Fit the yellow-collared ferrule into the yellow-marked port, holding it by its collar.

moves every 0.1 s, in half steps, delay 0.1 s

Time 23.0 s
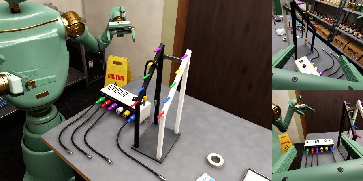C534 R423599420566518573575482436110e334637394 L483603509513529405401504487110e439645584

hold
Le492490514
Le479470534
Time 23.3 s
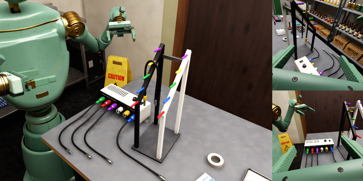C534 R423599420566518573575482436110e334637394 L483603509513529405401504487110e439644586

R498498501 Le471456545
Le470452546
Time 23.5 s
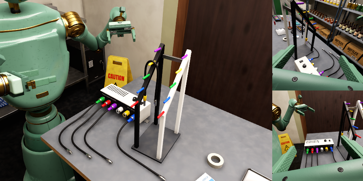C534 R423599420566518573575482436110e334637395 L483603509513529405401504487110e436639591

Le471448545
L500498500e472444543
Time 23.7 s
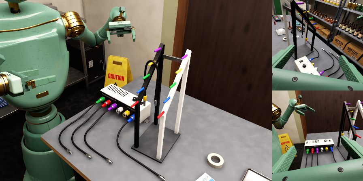C534 R423599420566518573575482436110e334637394 L483603509513529405401504487110e433634596

L500498500499500498460e475444536
L502500492492502510460e489466521
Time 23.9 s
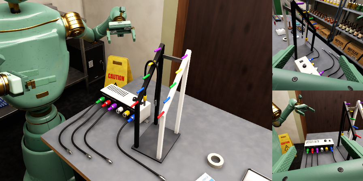C534 R423599420566518573575482436110e334637395 L483603509513529405401504488098e430627600

L505504478482502525460
L512506462472502538476
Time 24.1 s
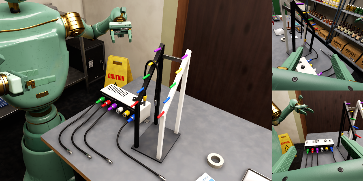C534 R423599420566518573575482436110e334637395 L483603507510524404401494489064e431627600

L517506455465504550500
L518506452463504555500
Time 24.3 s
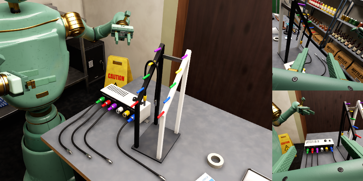C534 R423599420566518573575482436110e334637395 L485604502505513401403475492046e433631597

L518506452463502558500
L519506454464498560500e510532475
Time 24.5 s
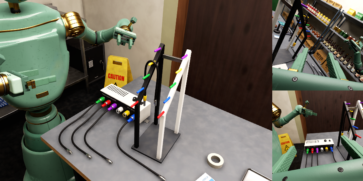C534 R423599420566518573575482436110e334637395 L487605496502499400411454498046e436636593

L520508455466496560500e504530476
L522510459468496559500e501536471
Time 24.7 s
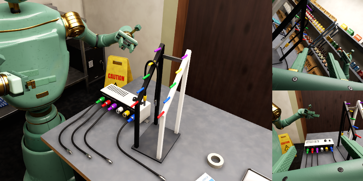C534 R423599420566518573575482436110e334637394 L490606492505488401424435504046e437639591

L522510459467496562500e499538468
L522512459470494563500
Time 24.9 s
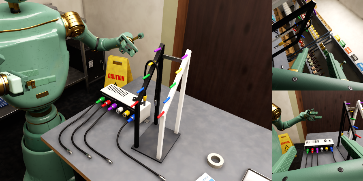C534 R423599420566518573575482436110e334637394 L492607487510477403441420513046e437643587

L523514460473494563500
L521516461474494565500
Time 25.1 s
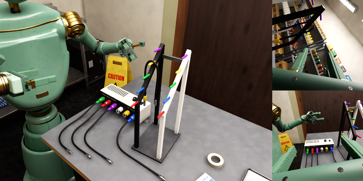C534 R423599420566518573575482436110e334637394 L495608482518470406461410521046e437646584

L522518463474492565500
L522520463478492565500
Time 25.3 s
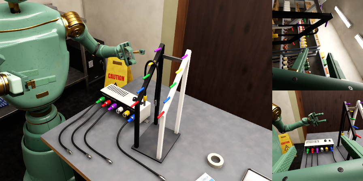C534 R423599420566518573575482436110e334637394 L497610478528467410483406529046e438648582

L522520463479494566500
L520520464482494567500
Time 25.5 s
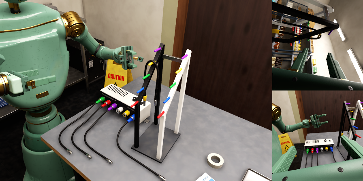C534 R423599420566518573575482436110e334637394 L500612474537468413506407536046e441647581

L519522462483494569500
L519526462485494568500
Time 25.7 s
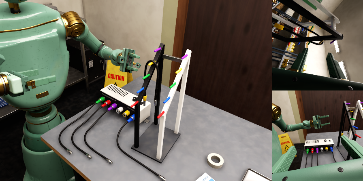C534 R423599420566518573575482436110e334637394 L502615470547474416529414543046e447645581

L518528464489494567500
L513530464492496568500
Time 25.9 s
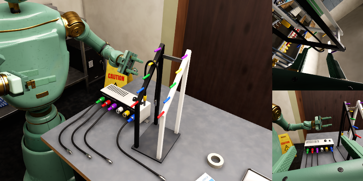C534 R423599420566518573575482436110e334637394 L504618466554483417549426547046e454643579

L511532465493494570500
L510532466495494569500
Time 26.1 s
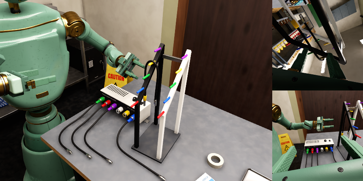C534 R423599420566518573575482436110e334637394 L505622462558495419565443550046e459642576

L508534467499494568500
L505534469502492569500
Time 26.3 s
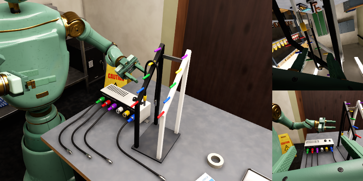C534 R423599420566518573575482436110e334637394 L506626458559510420576461552046e464642571

L500534469505492570500
L498532473507492561500
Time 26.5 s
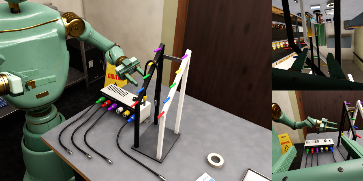C534 R423599420566518573575482436110e334637394 L506630455557526422582482554046e469642565

L497526480507494550500
L495514489505496532500
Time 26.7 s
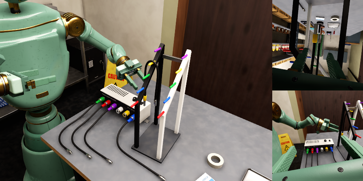C534 R423599420566518573575482436110e334637394 L506633452553539424583496556046e473641560

L498504497
hold
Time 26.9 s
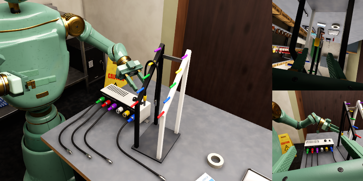C534 R423599420566518573575482436110e334637394 L506634452551542425583500556046e474641559

hold
L507508489499500503500
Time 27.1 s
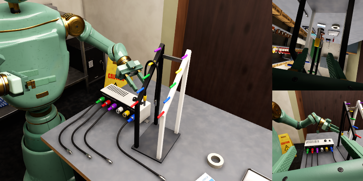C534 R423599420566518573575482436110e334637394 L506634452551542425583500556046e474641559

L513518476
L515522470499500503500
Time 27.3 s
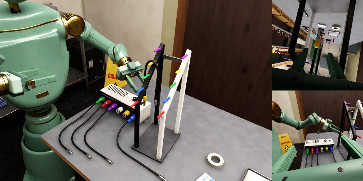C534 R423599420566518573575482436110e334637394 L508636449550543425583501556046e474642556

L513522471
L514520473502500503500
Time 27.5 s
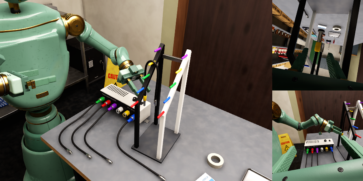C534 R423599420566518573575482436110e334637394 L509638446550543425583502556046e474644553

L512518474500502504485
L509514480
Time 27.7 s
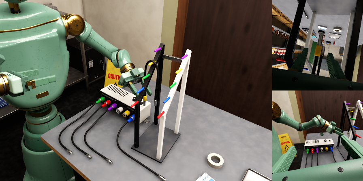C534 R423599420566518573575482436110e334637394 L511640443549545425583503556031e474644550

L505506490500500500500
L502500496
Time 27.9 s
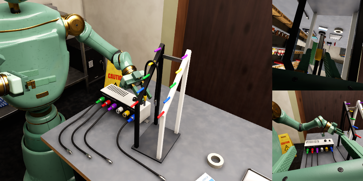C534 R423599420566518573575482436110e334637394 L511641441549545425583503556031e474645549

hold
hold
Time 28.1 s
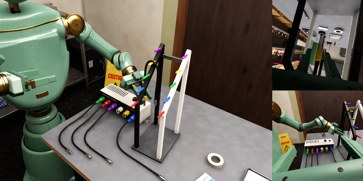C534 R423599420566518573575482436110e334637394 L512641441549545425583503556031e474645549

L499500503500500500469
hold
L498498501
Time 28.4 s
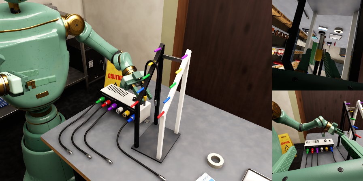C534 R423599420566518573575482436110e334637394 L512641441549545425583503556013e474645549

hold
hold
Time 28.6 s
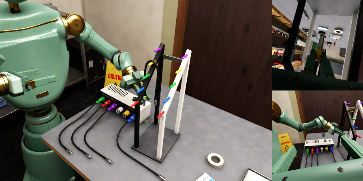C534 R423599420566518573575482436110e334637394 L511641441549545425583503556012e474645549

hold
L478498514506504499500
L452496529515508498500
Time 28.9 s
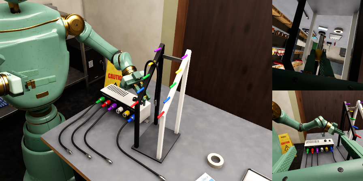C534 R423599420566518573575483436110e334637394 L510641442548546425584501555012e475644550

L436496537526512496500
L430498535534518494500
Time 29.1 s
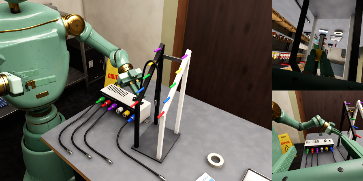C534 R423599420566518573575482436110e334637394 L503641446546551427586495551012e476642553

L440502525542522493500
L457508510545522494500
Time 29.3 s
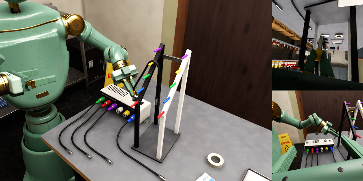C534 R423599420566518573575482436110e334637394 L496640450542560432589485543012e480638552

L468512501545524494500
L473514498545524494500
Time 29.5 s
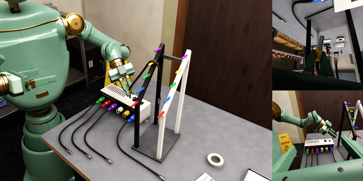C534 R423599420566518573575482436110e334637394 L493641450539569439592476532012e483634548

L475514494548524494500
L479514492548524494500
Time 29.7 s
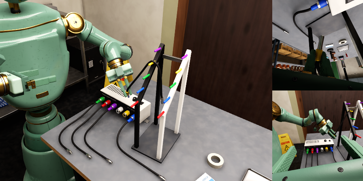C534 R423599420566518573575482436110e334637394 L491642449537578449593469520012e487632541

L482514490545524494500
L485512490545524494500
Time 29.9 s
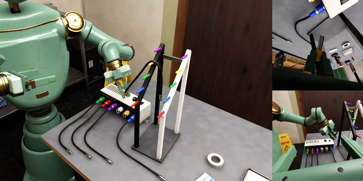C534 R423599420566518573575482436110e334637394 L490644448535584459593464506012e489629533

L484514493545526494500
L484518493545526494500
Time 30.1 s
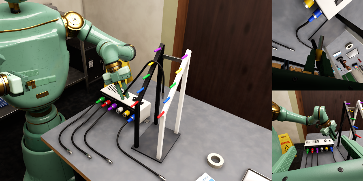C534 R423599420566518573575482436110e334637394 L489645447534589470592462491012e490626527

L484522493545524494500
L485526495544524492500e510454443
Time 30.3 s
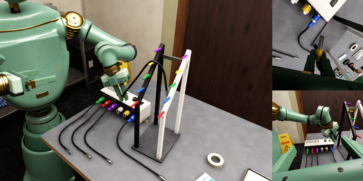C534 R423599420566518573575482436110e334637394 L487647446535592482589462477012e491622520

L485534498546524491500e510448447
L486544504545524494500e504456449
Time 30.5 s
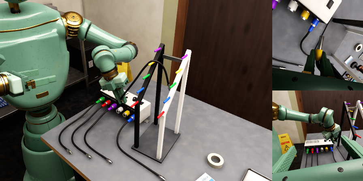C534 R423599420566518573575482436110e334637394 L486650446538593495585463463012e493616514

L486560508542524493500e497474457
L488572514538522493500e490494464
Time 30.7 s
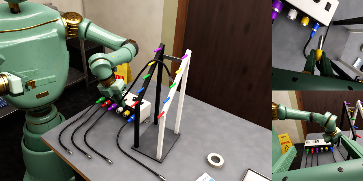C534 R423599420566518573575482436110e334637394 L485657447540591506580468450012e492613510

L490568515532516495500e488510472
L491554512523512495500e489512478
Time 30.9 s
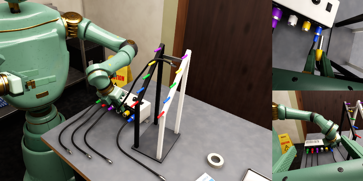C534 R423599420566518573575482436110e334637394 L484664449543589515576473441012e491614506

L494530506512508497500e493508488
Le498500497
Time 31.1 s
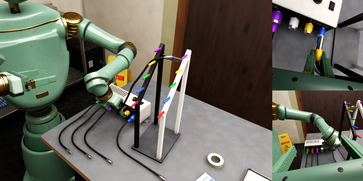C534 R423599420566518573575482436110e334637394 L484668449544588518574475437012e490615505

hold
hold
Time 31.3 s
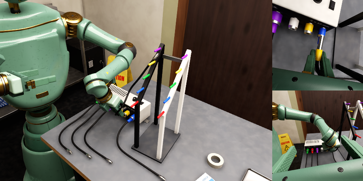C534 R423599420566518573575482436110e334637394 L484668449544588518574476437012e490615505

hold
hold
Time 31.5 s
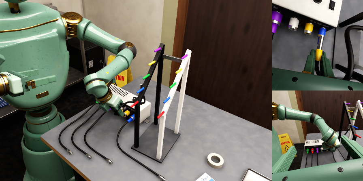C534 R423599420566518573575482436110e334637394 L484668449544588518574476437012e490615505

hold
hold
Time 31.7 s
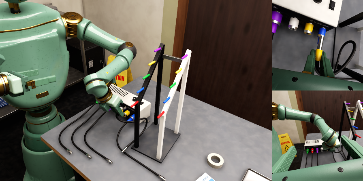C534 R423599420566518573575482436110e334637394 L484668449544588518574476437012e490615505

hold
hold
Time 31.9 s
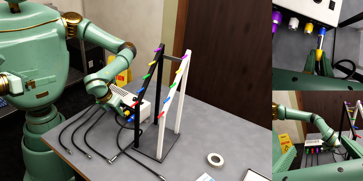C534 R423599420566518573575482436110e334637394 L484668449544588518574476437012e490615505

hold
hold
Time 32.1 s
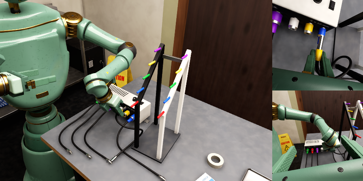C534 R423599420566518573575482436110e334637394 L484668449544588518574476437012e490615505

hold
hold
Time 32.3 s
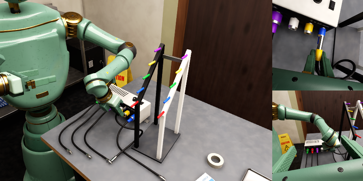C534 R423599420566518573575482436110e334637394 L484668449544588518574476437012e490615505

hold
hold
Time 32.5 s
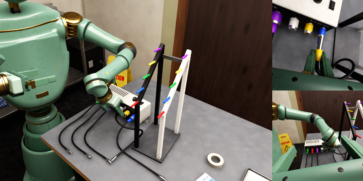C534 R423599420566518573575482436110e334637394 L484668449544588518574476437012e490615505

L496512505
L491526508
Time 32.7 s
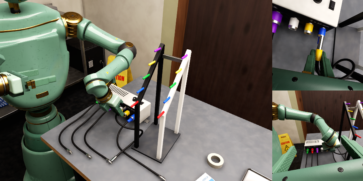C534 R423599420566518573575482436110e334637394 L483669450544588518574476437012e490615505

L486536511
L484542512500502500500
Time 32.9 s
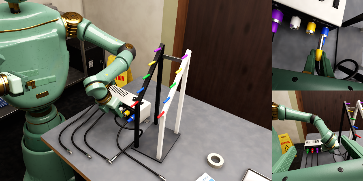C534 R423599420566518573575482436110e334637394 L482673451544588518574476437012e489618505

L484542512
L487538513500502500500
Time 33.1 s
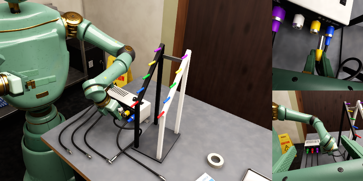C534 R423599420566518573575482436110e334637394 L480678452544588518574476437012e488621506

L490532511
L496526509
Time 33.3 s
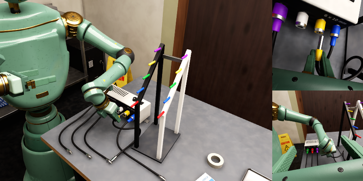C534 R423599420566518573575482436110e334637394 L479682453544588518573476436012e487623507

L500520507
L501512506
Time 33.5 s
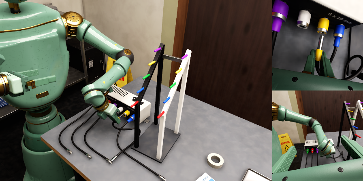C534 R423599420566518573575482436110e334637394 L479684454544588518573476437012e487625508

L502504503
hold
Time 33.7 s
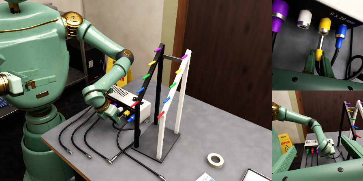C534 R423599420566518573575482436110e334637394 L479685454544588518573476436012e487625509

hold
L502500503502502499500
L504502507
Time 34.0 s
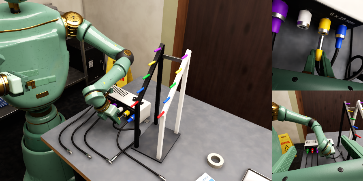C534 R423599420566518573575482436110e334637394 L479685454544588518573476436012e487625509

L505502509
L507500508
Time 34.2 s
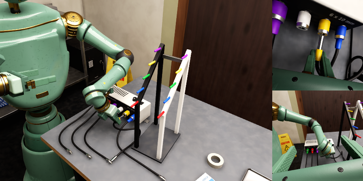C534 R423599420566518573575482436110e334637394 L480685455545587518573476436012e487626510

L508498509
L506498510
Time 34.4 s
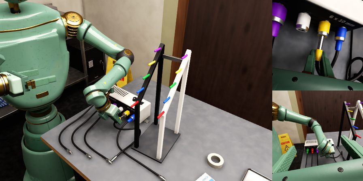C534 R423599420566518573575482436110e334637394 L481685456545588518573476436012e488625511

hold
hold
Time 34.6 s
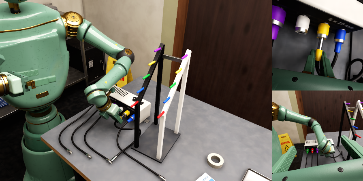C534 R423599420566518573575482436110e334637394 L482685457545588518573476436012e488625511

hold
L508498509
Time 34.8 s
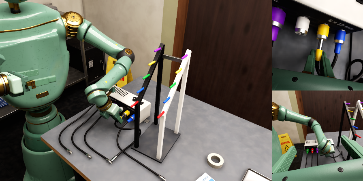C534 R423599420566518573575482436110e334637394 L482685457545588518573476436012e488625511

L516498518e505504523
L519498524
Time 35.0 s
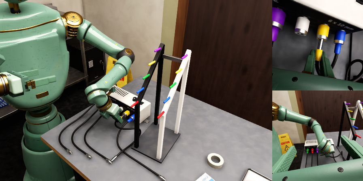C534 R423599420566518573575482436110e334637394 L482685457545588518573476436012e488626514

L519500524
L519500524
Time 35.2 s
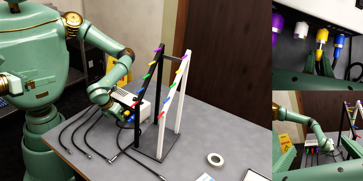C534 R423599420566518573575483436110e334637394 L484685459544588517573476436012e489626516

L518500522502500499500
hold
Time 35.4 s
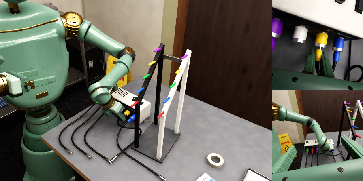C534 R423599420566518573575482436110e334637394 L485685461544588518573476436012e489625517

hold
L503498505
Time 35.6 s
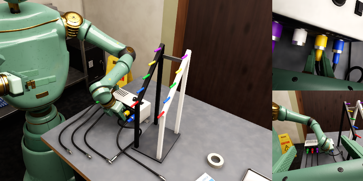C534 R423599420566518573575482436110e334637394 L485685461544588518573476436012e489625518

L500498500
hold
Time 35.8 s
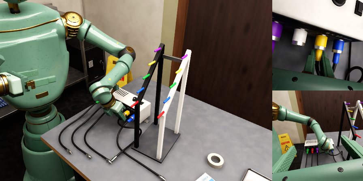C534 R423599420566518573575482436110e334637394 L485685461544588518573477436012e489625517

hold
hold
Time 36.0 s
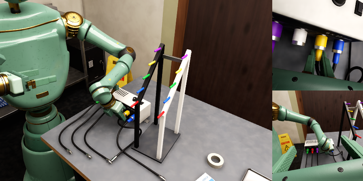C534 R423599420566518573575482436110e334637394 L485685461544588518573477436012e489625517

R498500501 L501498502502500499513
hold
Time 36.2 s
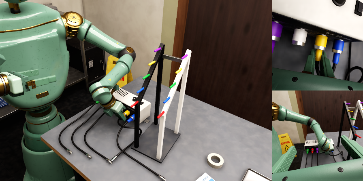C534 R423599420566518573575482436110e334637394 L486685461544588518573477435024e489625517

hold
L497500499
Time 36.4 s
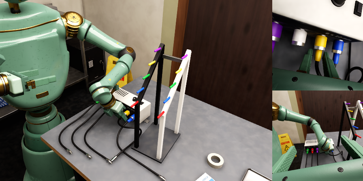C534 R423599420566518573575482436110e334637395 L486685461545588519573477435025e489625517

L496494498
L492484498
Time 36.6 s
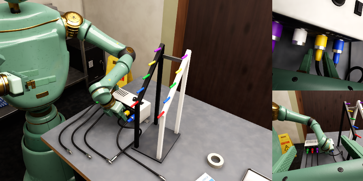C534 R423599420566518573575482436110e334637394 L485685461545587519573477435025e489625516

L485472495
L480462491
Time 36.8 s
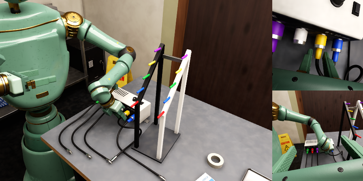C534 R423599420566518573575482436110e334637394 L484682460545588518573477435025e490623515

L477454488
L471446487
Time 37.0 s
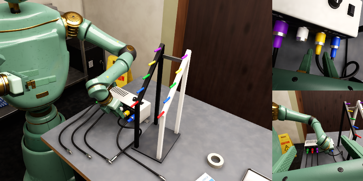C534 R423599420566518573575482436110e334637394 L481677459545587518572476435025e491620513

L466438483
L464430480e509424453
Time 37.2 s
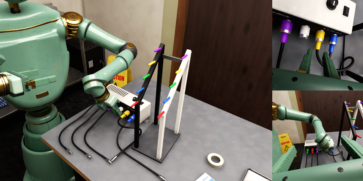C534 R423599420566518573575482436110e334637394 L478671457545587518572476435025e491615508

L466432479
L471442483
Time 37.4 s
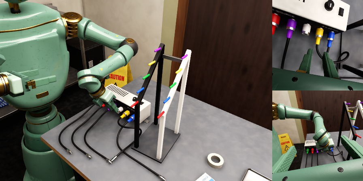C534 R423599420566518573575482436110e334637395 L474663455545587518572476435025e492606503

L479460489
L491482496499500503500
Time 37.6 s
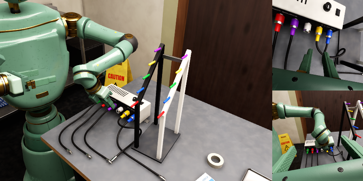C534 R423599420566518573575482436110e334637394 L472659454545587519572476435025e492601500

R500498500
hold
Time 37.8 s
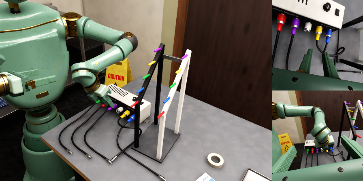C534 R423599420566518573575482436110e334637394 L472658454544588518572477435025e492601500

hold
hold
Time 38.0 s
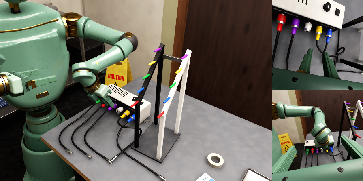C534 R423599420566518573575482436110e334637394 L472658454544588518573477435025e492601500

hold
hold
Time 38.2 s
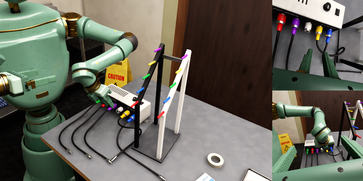C534 R423599420566518573575482436110e334637394 L472658454544588518573477435025e492601500

hold
hold
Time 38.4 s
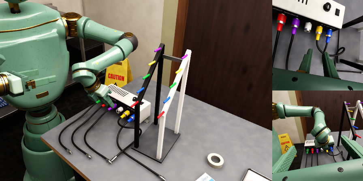C534 R423599420566518573575482436110e334637394 L472658454544588518573477435025e492601500

hold
hold
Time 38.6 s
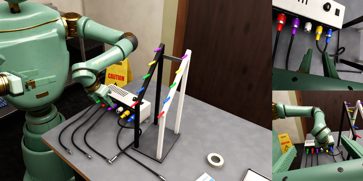C534 R423599420566518573575482436110e334637394 L472658454544588518573477435025e492601500

done
